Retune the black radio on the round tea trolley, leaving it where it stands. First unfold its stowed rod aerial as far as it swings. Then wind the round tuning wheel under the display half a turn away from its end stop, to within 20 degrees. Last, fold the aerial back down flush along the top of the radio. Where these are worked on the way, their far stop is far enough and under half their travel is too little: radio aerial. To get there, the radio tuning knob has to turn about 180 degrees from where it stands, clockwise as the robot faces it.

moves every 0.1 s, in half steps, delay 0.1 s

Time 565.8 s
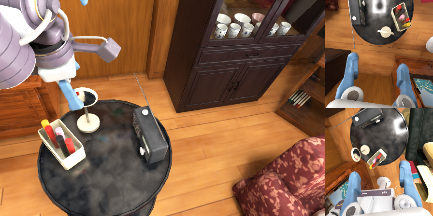C551 R472581321511597520528516405072e417558281 L451581391516598487402514490072e379557401

hold
B498503506
B492512521
B484522539
B477530552
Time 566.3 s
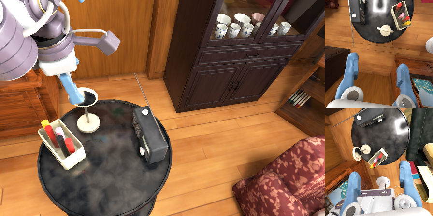C551 R469581330510597520533516407072e416558287 L444581398517598488402515484072e371557405

B476531556
B480527549
B487518533
hold
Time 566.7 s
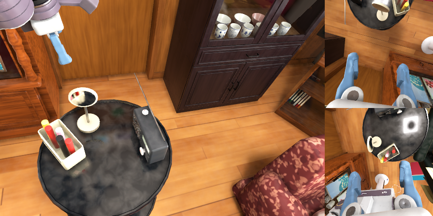C551 R456581352507597521545516412072e411558302 L422581416518598490405514471072e350557412

hold
hold
hold
hold
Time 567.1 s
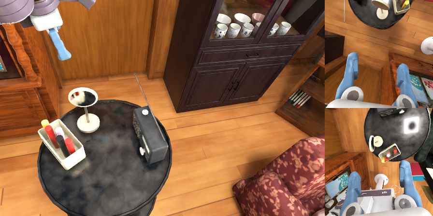C551 R457581352507597521546516412072e411558302 L423581416518598490406515471072e350557412

hold
hold
R508506508503524503500
R513516514507550505500e492496518
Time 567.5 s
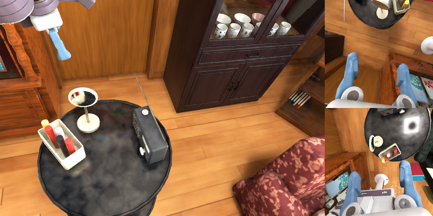C551 R457581352507597522543516411072e410558302 L423581416518598490406514471072e350557412

R525528524511582509500e484496532
R531538529516602513500e477494543
R536548533521616518500e472494549
R537554535523620517500e469496552
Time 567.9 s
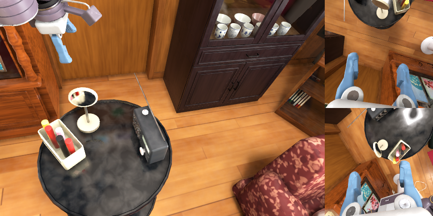C551 R461587357512596524491525404072e408557308 L422581416518598490406514471072e350557412

R539560536525622517500e470498550
R541564537527622518500e474502545
R541568537531622520500e481502540
R541572537533620521500
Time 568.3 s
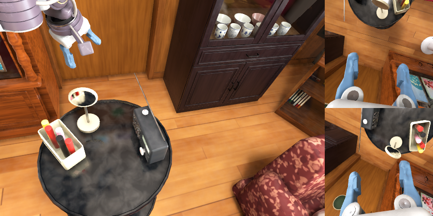C551 R468598363519594527429532438072e404558316 L422581416518598490406514471072e350557412

R540576539534618521500
R542580540536618522500
R542582540538618523500
R542584540542616524500
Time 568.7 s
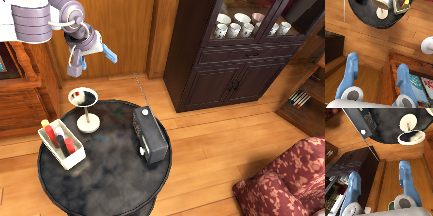C551 R475611370527592530404527504072e405559321 L422581416518598490406514471072e350557412

R540584539544616525500
R540584539545614526500
R539584536547612527500
R541584537550612526500
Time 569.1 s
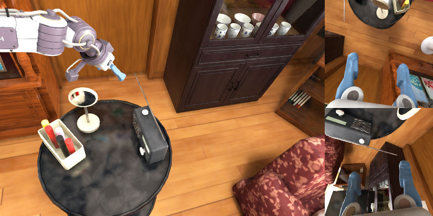C551 R482625376534588533426503567072e412562324 L422581416518598490406514471072e350557412

R539584536554610527500
R539582536555610530500
R537580535558608532500
R538576534560606532500
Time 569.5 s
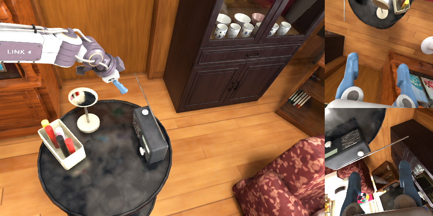C551 R489639382541584535483469594072e422568327 L422581416518598490406514471072e350557412

R538572534561604531500
R537568531563602531500
R535562530563598531500
R532554527561590531500
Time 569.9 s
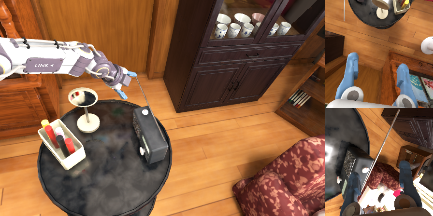C551 R494649387547580538536444575072e429575328 L422581416518598490406514471072e350557412

R526542520552576527500
R522532516543560521500
R513518510528538512500
hold
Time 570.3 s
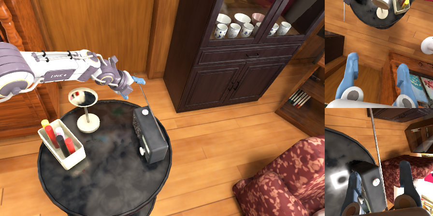C551 R499656390552576539569436534072e436583329 L422581416518598490406514471072e350557412

hold
hold
hold
R516524509500500500460
R533550521500500500460
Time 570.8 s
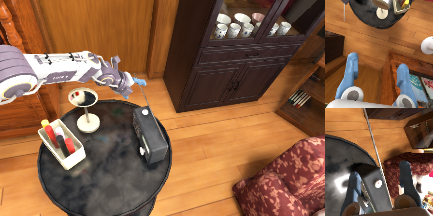C551 R499657391553575539571435528072e438585329 L422581416518598490406514471072e350557412

R546572529500500500460
R551576533500500500460
R545568528500500500462
R535556524
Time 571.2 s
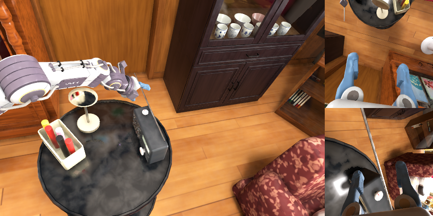C551 R507668395553576539571436528052e442599335 L422581416518598490406514471072e350557412

R522534516501498498500
hold
hold
R502502501500500500474
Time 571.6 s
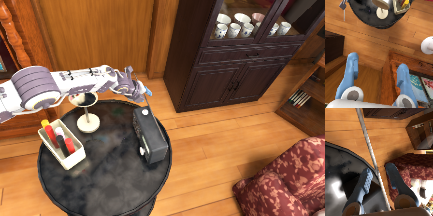C551 R510674398553575539571436528026e442605338 L422581416518598490406514471072e350557412

hold
hold
hold
hold
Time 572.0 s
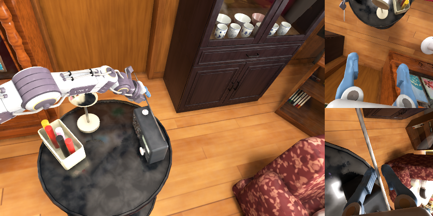C551 R510674398553575539571436528001e443605338 L422581416518598490406514471072e350557412

hold
R500494500501502498500
R502466496508508501500
R504432491516518503500
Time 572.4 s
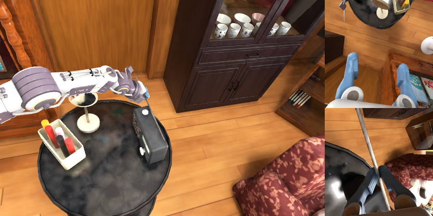C551 R510673398553575539571435528000e442604337 L422581416518598490406514471072e350557412

R509404484524526504500
R515392476529530504500
R517394470533532503500
R520398463533534503500
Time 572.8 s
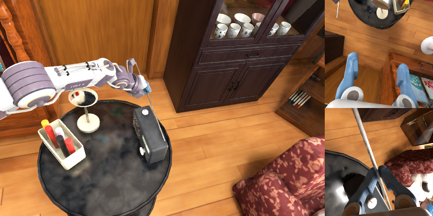C551 R512658395558571541575434508000e442593330 L422581416518598490406514471072e350557412

R523408457533536503500
R526416455535536504500e495458452
R528426451535534504500
R527432448535534504500
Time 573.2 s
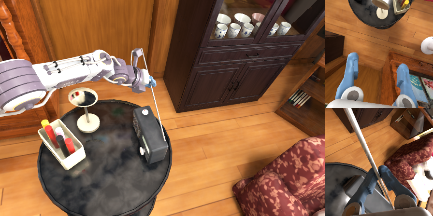C551 R516643388565563542575437480000e441586322 L422581416518598490406514471072e350557412

R527440446533534503500
R527446446535534504500
R527452446535532504500
R527456446536532502500
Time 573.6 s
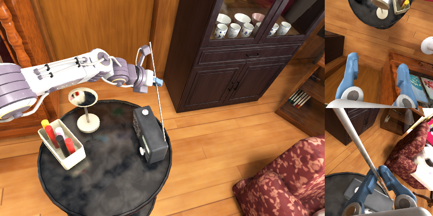C551 R520633379572556541570445453000e442583313 L422581416518598490406514471072e350557412

R526462444536532502500
R526466444536532502500
R526470444535532504500
R527474442537530505500
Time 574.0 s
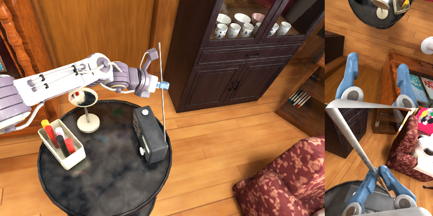C551 R524626370578549538560459431000e442582306 L422581416518598490406514471072e350557412

R528476440537530505500
R529478438537530505500
R529482436536530507500
R530486435537530510500
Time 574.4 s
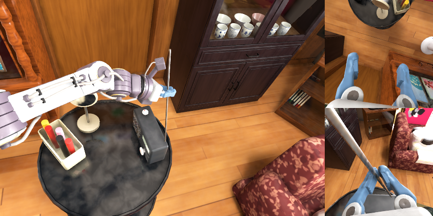C551 R528623361583544535549475416000e443583300 L422581416518598490406514471072e350557412

R531492433536528511500
R529496432538528514500
R530502430537526516500
R531504428539526517500
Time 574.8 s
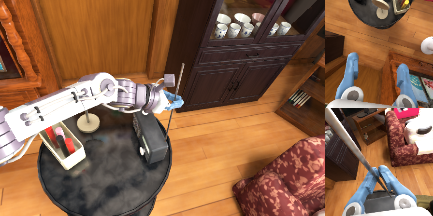C551 R534621349586542530533500405000e444586292 L422581416518598490406514471072e350557412

R532510427538524518500
R532514427538524518500
R531522428537522520500
R531526428536522522500
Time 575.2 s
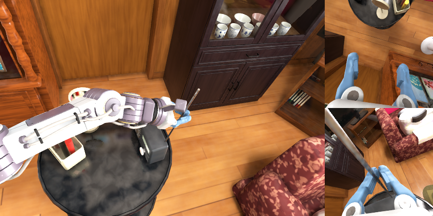C551 R539623336585545527518524405000e445590286 L422581416518598490406514471072e350557412

R530530430536524522500
R530536430536524522500
R529540432535524519500
R527546433536524518500
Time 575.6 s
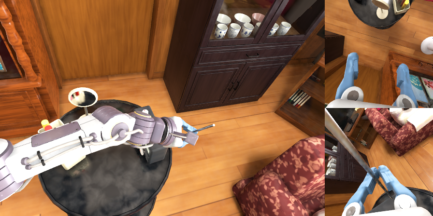C551 R544628325582550526501545411000e446596282 L422581416518598490406514471072e350557412

R523546442530522515500
R518540453528518512500
R513526471517512507500
hold
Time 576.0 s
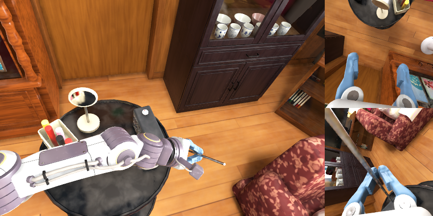C551 R548635315581552526486560421000e447601280 L422581416518598490406514471072e350557412

hold
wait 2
R500500500500500500513
hold
hold
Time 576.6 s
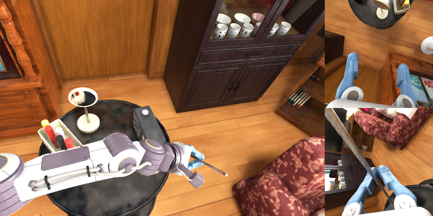C551 R548636314581553525484561423000e447601280 L422581416518598490406514471072e350557412

hold
hold
hold
R486496498494498499530
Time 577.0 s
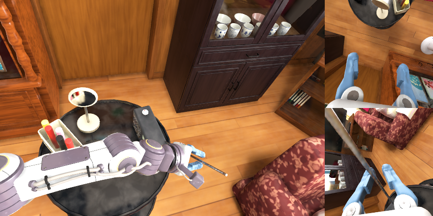C551 R548636314581553525484562423013e447601280 L422581416518598490406514471072e350557412

R464490493485492500500
R439490491472488499500
R422496495463484499500
R415508505459482500500
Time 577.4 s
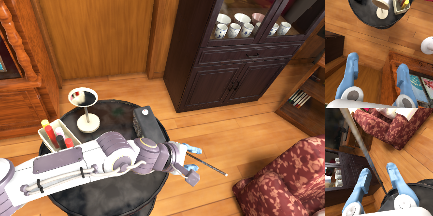C551 R542635313580554524488554416038e443598274 L422581416518598490406514471072e350557412

R413522519456480501500e476492466
R415538531454480500500
R417554541454480500500
R422566549454480500500
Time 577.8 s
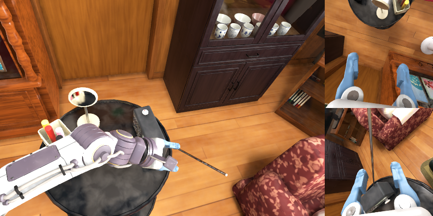C551 R529637316579559519497534406043e440597269 L422581416518598490406514471072e350557412

R425576557454480500500
R430584561454480502500
R436592564455480503500
R442598564456480501500
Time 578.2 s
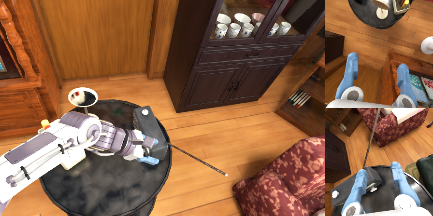C551 R515651326577563510509505401043e443594277 L422581416518598490405514471072e350557412

R448602565456480501500
R453604563456480501500
R459604559456480501500
R467604551457480499500
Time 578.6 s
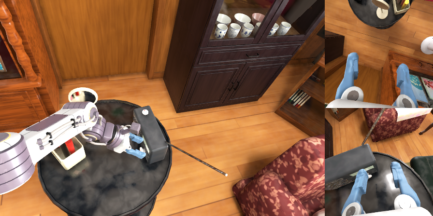C551 R508666335576565503519483403043e448595290 L422581416518598490405514471072e350557412

R475602544455480498500
R481594533457480499500
R488582523462482501500
R495560511471488501500
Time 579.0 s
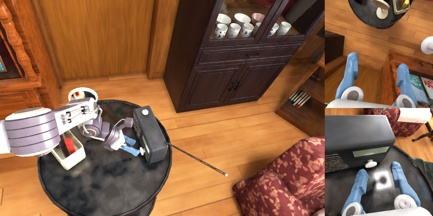C551 R503685344577564495531456415043e452605313 L422581416518598490405514471072e350557412

R498534504
hold
hold
hold
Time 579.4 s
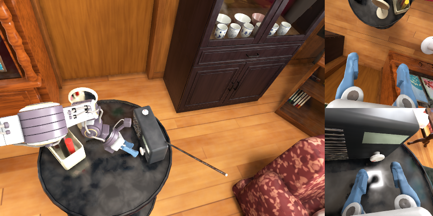C551 R503691345577564491534448421043e452609317 L422581416518598490406514471072e350557412

hold
hold
hold
R501498498
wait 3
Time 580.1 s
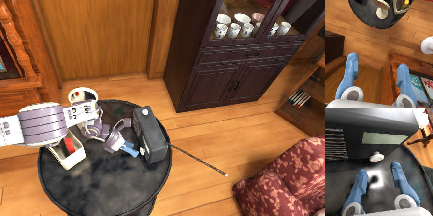C551 R503691344577564491534449421043e452608317 L422581416518598490406514471072e350557412

hold
R523514503
R543524506
R550526506
R537518505
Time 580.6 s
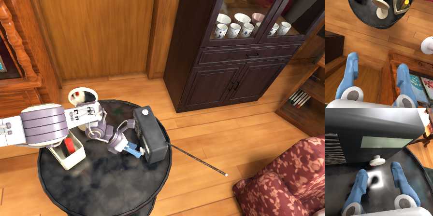C551 R508694345577564491534448421043e452612318 L422581416518598490406514471072e350557412

R521510502
hold
hold
R500500500500500500482
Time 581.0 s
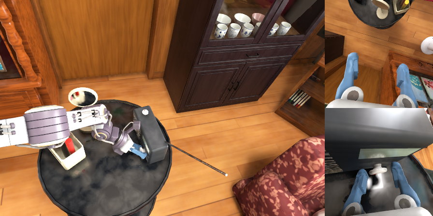C551 R511695345577564491534449421043e452613318 L422581416518598490406514471072e350557412

hold
hold
hold
hold
hold
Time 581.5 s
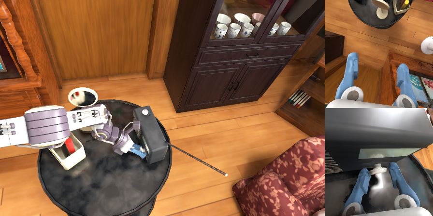C551 R511695345577564491534449421032e452613318 L422581416518598490406514471072e350557412

hold
R500500500500500500492
R500500500502500501500
R500500500513500506500
R499500502526500511500
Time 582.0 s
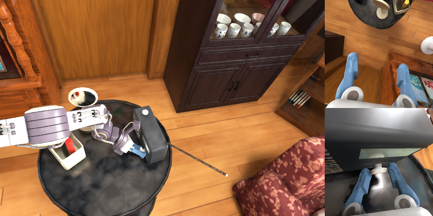C551 R511695345576564492534449421031e452613317 L422581416518598490406514471072e350557412

R499500502537500516500
R499500502542500518500
R499500502544502519500
R499500502546502520500
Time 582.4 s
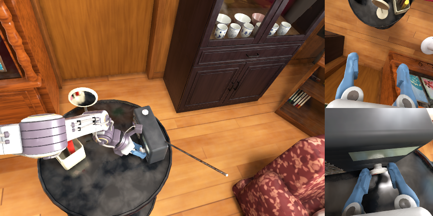C551 R511695346570571506538469413031e454610306 L422581416518598490406514471072e350557412

R499500502548502521500
R499500502548502521500
R499500502548502521500
R499500502546502520500
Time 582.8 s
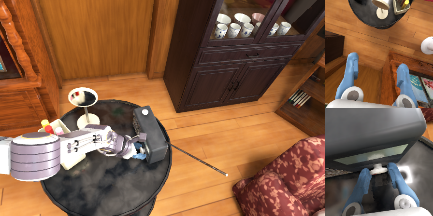C551 R510695346562574525540498408031e453611294 L422581416518598490406514471072e350557412

R500500500546502520500
R500500500546502520500
R500500500546502520500
R500500500546502520500
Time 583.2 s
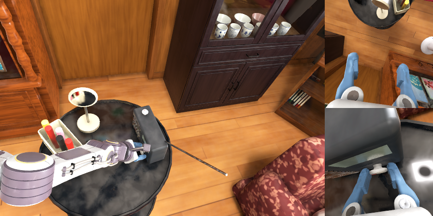C551 R510695347553571545538527412031e452616285 L422581416518598490406514471072e350557412

R500500500546502520500
R500500500545502522500
R500500500545502522500
R500500500545502522500
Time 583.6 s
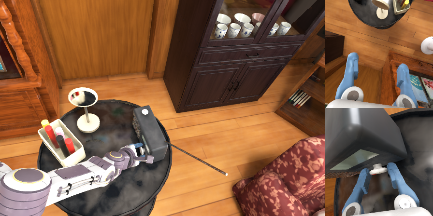C551 R510695347546562563534554423031e450622280 L422581416518598490406514471072e350557412

R500500500545502522500
R500500500545500522500
R500500500544502519500
R501500498540502517510
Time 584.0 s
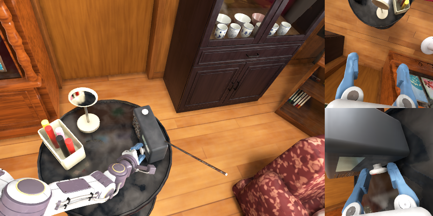C551 R510695347539548578526576440031e449630279 L422581416518598490406514471072e350557412

R501500498528502512505
hold
hold
R500500500498500499507
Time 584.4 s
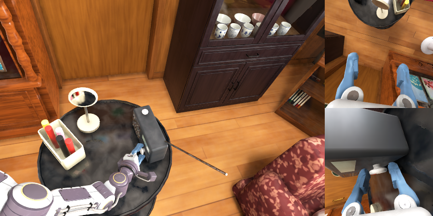C551 R510694347537538585520586453036e448634279 L422581416518598490406514471072e350557412

R500500500487500494500
R500500500474500489500
R501500498463500484500
R499502497458500482500
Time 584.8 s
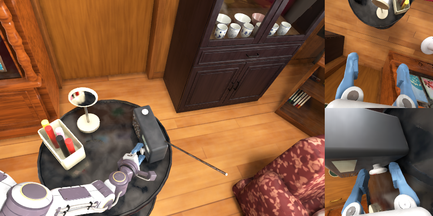C551 R510694347538542582523582448041e448632279 L422581416518598490406514471072e350557412

R500502496454500480500
R499502497453500482500
R499500497451500481500
R501500498452500479500
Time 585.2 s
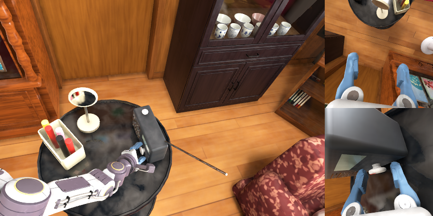C551 R510695347543557570530564429043e450624279 L422581416518598490406514471072e350557412

R501500498452500479500
R501500498454500480500
R501500498454500480500
R501500498454500480500
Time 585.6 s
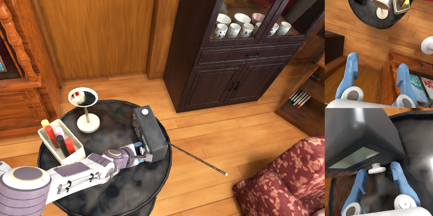C551 R510695346552569551537535414043e451616284 L422581416518598490406514471072e350557412

R500500500452500479500e510468557
R502500501452500479500
R502498501452500479500
R502500501454502480500
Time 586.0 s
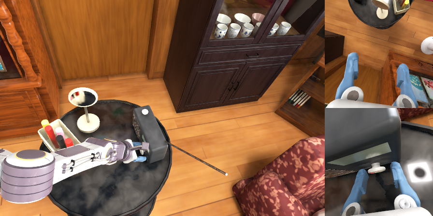C551 R510695346560574531540506408043e453611293 L422581416518598490406514471072e350557412

R502500501454502480500
R502500501454502480500
R502500501452502479500
R502500501454502480500
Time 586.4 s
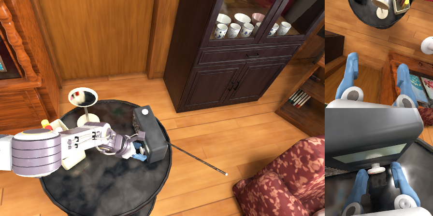C551 R510695345568572511539478411043e454610305 L422581416518598490406514471072e350557412

R502502501456502481500
R501502503460500483500
R499502502472500488500
hold
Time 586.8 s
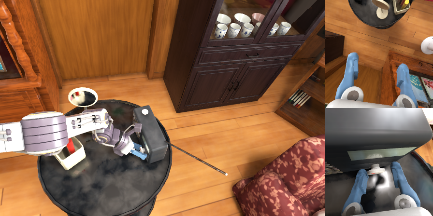C551 R511695345575566496535455418043e453612314 L422581416518598490406514471072e350557412

R500500500494502498500
R500500500498502499482
hold
R499502502
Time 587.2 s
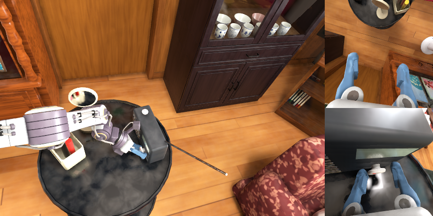C551 R511695345577563491534448421041e452613318 L422581416518598490406514471072e350557412

hold
hold
hold
R500500500502500501492
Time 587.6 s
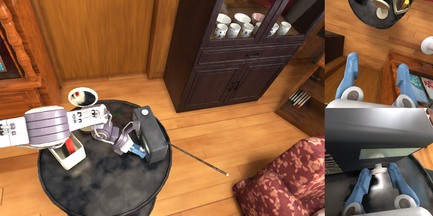C551 R511695345577563491534448421031e452613318 L422581416518598490406514471072e350557412

R500500500513500506500
R500500500526500511500
R499500502537500516500
R499500502542500518500
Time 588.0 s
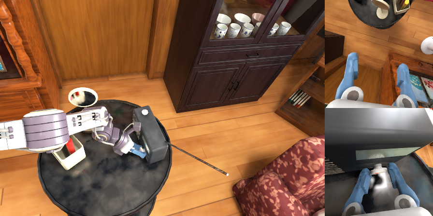C551 R511695345574568499536459416031e453612312 L422581416518598490406514471072e350557412

R499500502546500520500
R499500502548500521500
R499500502548502521500
R499500502546502520500
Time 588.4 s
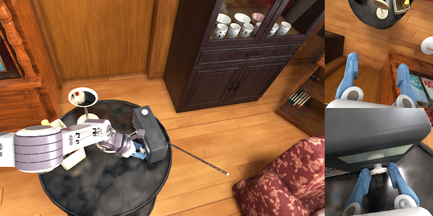C551 R510695346565574518540487409031e454611300 L422581416518598490406514471072e350557412

R499500502546502520500
R500500500546502520500
R500500500546502520500
R500500500545502522500
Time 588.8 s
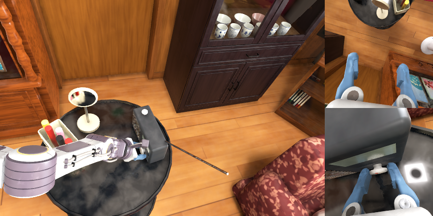C551 R510695346557573538539516410031e453613289 L422581416518598490406514471072e350557412

R500500500545502522500
R500500500545502522500
R500500500546502520500
R500500500548502521500
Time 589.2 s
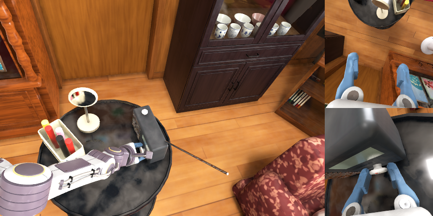C551 R510695347549568554536541416031e451617284 L422581416518598490406514471072e350557412

R500500500546502520500
R500500500545500522500
R500500500545500522500
R500500500545500522500
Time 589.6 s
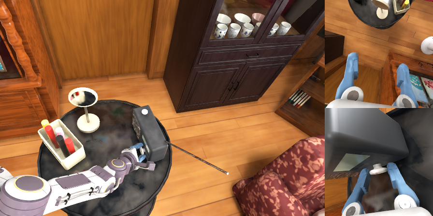C551 R510695347541554573529568433031e450625279 L422581416518598490406514471072e350557412

R500500500544502519500
R501500498539502517500
R501500498528502512500
hold
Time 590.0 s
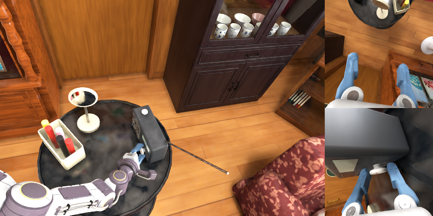C551 R510694347537541584522584450031e448632279 L422581416518598490406514471072e350557412

hold
hold
hold
R501500498499500502510
R501500498499500502505
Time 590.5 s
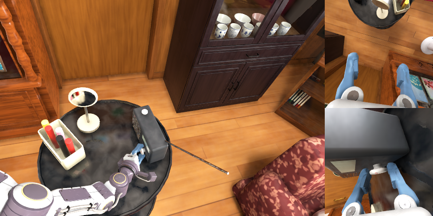C551 R510694347537538585521586453031e448634279 L422581416518598490406514471072e350557412

hold
hold
R499490491498504499504
R500470474494510498500
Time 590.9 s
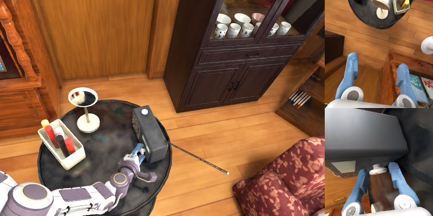C551 R510694347536538585520586453036e448634279 L422581416518598490406514471072e350557412

R505440452491516496500
R511414435487520494500
R518396427486522496512
R525388426485524496500
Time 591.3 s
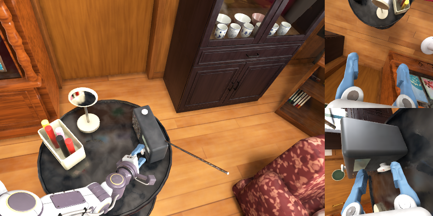C551 R511686341544541580518583448043e446626271 L422581416518598490406514471072e350557412

R533384429486524496500
R538382432485524496500
R543380436485524496500
R547378437485526496500
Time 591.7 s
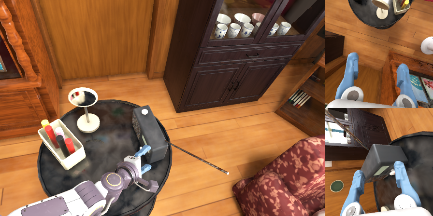C551 R516668328555546569512578439055e438617260 L422581416518598490406514471072e350557412

R551378442485528494500
R557378444483530493500
R561380450481534494500
R564384458477536492500
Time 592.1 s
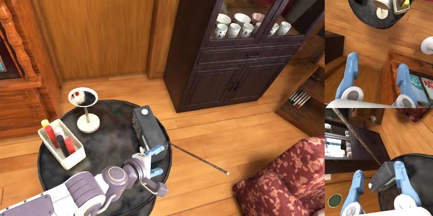C551 R525645317568550554503571430055e436611258 L422581416518598490406514471072e350557412

R561398470477538492500
R554422482479536493500
R538448492483530495500
R522472499
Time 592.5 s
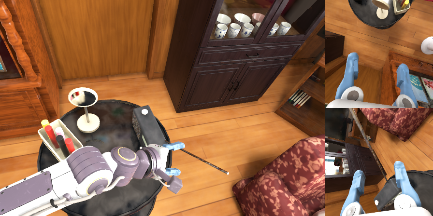C551 R534630312579552533491562422055e440601266 L423581416518598490406515471072e350557412

hold
hold
hold
hold
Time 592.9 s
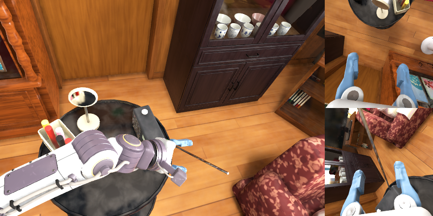C551 R536627312581553526487560421055e440600268 L422581416518598490406514471072e350557412

R528518510500500500471
R556536517
R570546524
R562540522501500498500
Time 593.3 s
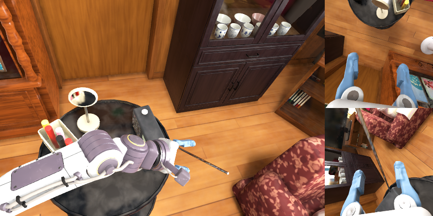C551 R542631313581553526486560421054e445600275 L422581416518598490406514471072e350557412

R539528515
R519514506
hold
R502500501500500500474
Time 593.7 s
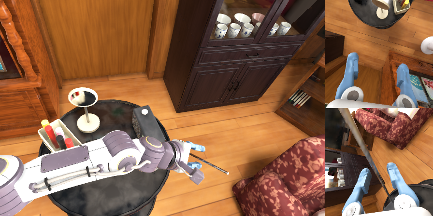C551 R548635316581553526487560421026e448602280 L422581416518598490406514471072e350557412

hold
R500500500500500500500
hold
hold
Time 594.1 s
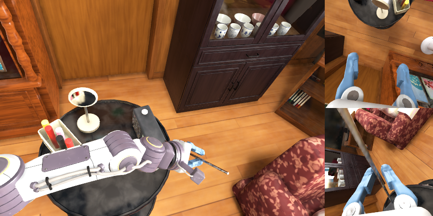C551 R548635316581553526487560421006e448602280 L422581416518598490406514471072e350557412

hold
R499498502498500499500
R493486517491494496500
R486472533482488492500
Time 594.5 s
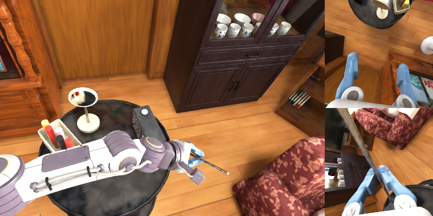C551 R548635316581552526487560421000e448602280 L422581416518598490406514471072e350557412

R479460550473482486500
R474458561466478483500
R472458564465476481500
R471462568464476478500
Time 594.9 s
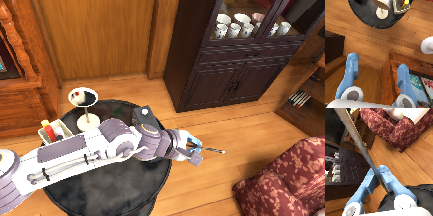C551 R545629324582550526500547412000e446597282 L422581416518598490406514471072e350557412

R470468570464476478500
R470472570464476478500
R469476572463476480500
R467482571463478480500
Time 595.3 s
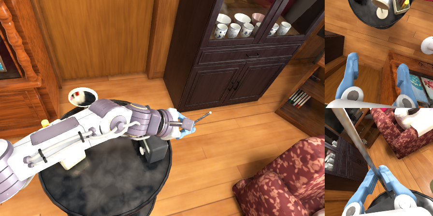C551 R540623336585545528517526405000e446593285 L422581416518598490406514471072e350557412

R467488573463478480500
R467494573462476482500
R467498571461474483500e495474541
R468502569462474486500
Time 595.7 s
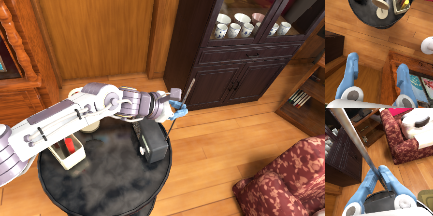C551 R534621348586542530532502405000e445589291 L422581416518598490406514471072e350557412

R468506569462472488500
R469512567464472489500
R470516565463470490500
R471520562464470493500
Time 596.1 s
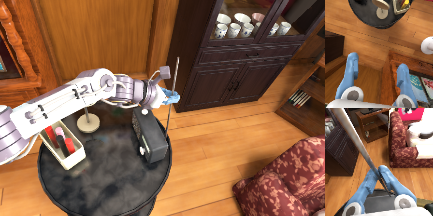C551 R530622358584543533544481412000e444586296 L422581416518598490406514471072e350557412

R472522560463470495500
R473526558463470495500
R473530558464468498500
R472532555464468498500
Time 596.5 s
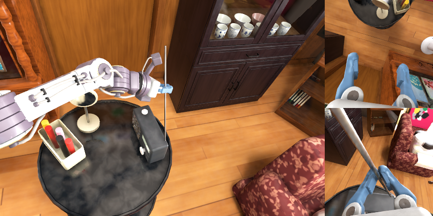C551 R525626369579548538558460430000e444585305 L422581416518598490406514471072e350557412

R473536554464468498500
R473540554464468498500
R473546554464468498500
R473550554465466496500
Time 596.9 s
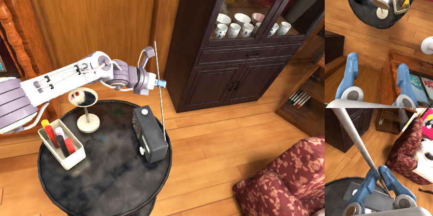C551 R520633379572556541569446452000e443585313 L422581416518598490406514471072e350557412

R473556552465466496500
R472564549467466497500
R472570549467466497500
R473578547467466497500
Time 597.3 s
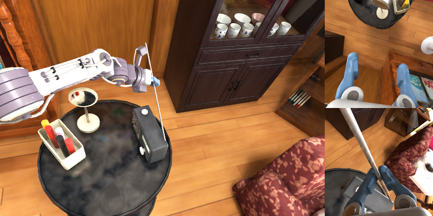C551 R516642387565563543575437478000e443589321 L422581416518598490406514471072e350557412

R475586544467466497500
R478594541467466497500
R481606533467466497500
R484612528467466495500
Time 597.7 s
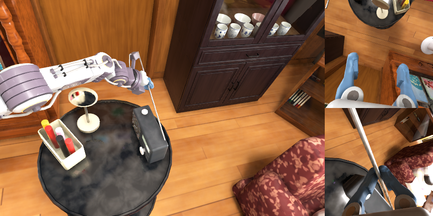C551 R512657395558570542575434506000e443596331 L422581416518598490406514471072e350557412

R488608519472468494500
R491592511478474495500
R496562505486484496500
hold
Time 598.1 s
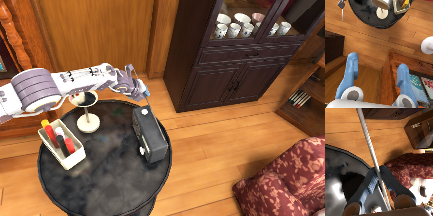C551 R510674398553575540570435529000e444607337 L422581416518598490406514471072e350557412

hold
hold
hold
hold
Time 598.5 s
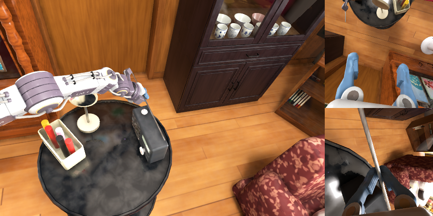C551 R510676398553575539570435531000e444607337 L423581416518598490406514471072e350557412

R499500497500500500515
hold
hold
R500500500
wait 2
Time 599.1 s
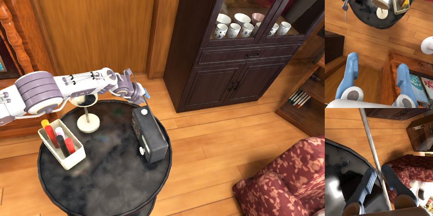C551 R510676398552576539569435531015e444607337 L422581416518598490406514471072e350557412

R493486495500500500540
R477462483500500500540
R462432471500500500540
R450410459500500500540
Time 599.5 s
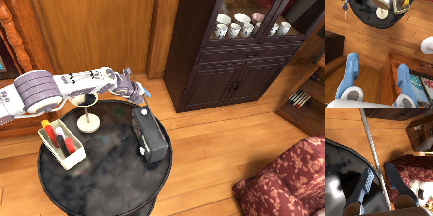C551 R508673397553575540569435531031e443600334 L422581416518598490406514471072e350557412

R444398454499500502536
R439392454e462390442
R444396458
R452404464
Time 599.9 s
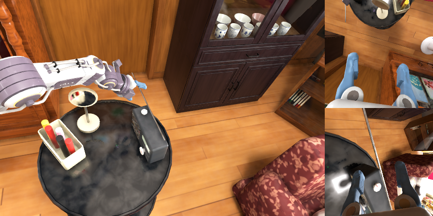C551 R498656389553575540569435531067e438582324 L422581416518598490406514471072e350557412

R468426473
R482456486
hold
R498494499
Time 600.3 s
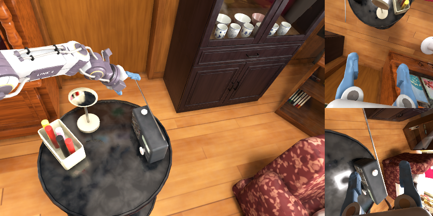C551 R493645385552576539570435531072e434575319 L422581416518598490406514471072e350557412

hold
hold
hold
hold
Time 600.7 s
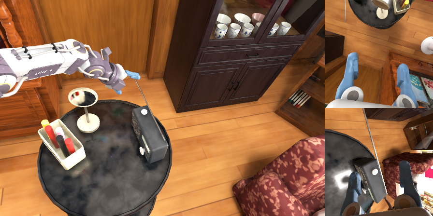C551 R493644385552576539570436532072e434575319 L422581416518598490406514471072e350557412

hold
hold
hold
hold
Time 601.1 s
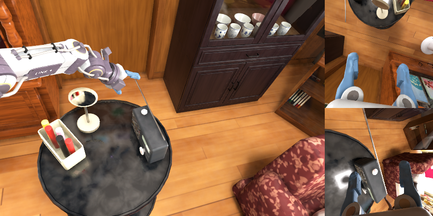C551 R493644385552576539570436532072e434575319 L422581416518598490406514471072e350557412

hold
hold
hold
hold
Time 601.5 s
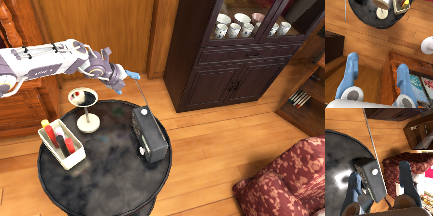C551 R493644385552576539570436532072e434575319 L422581416518598490406514471072e350557412

done
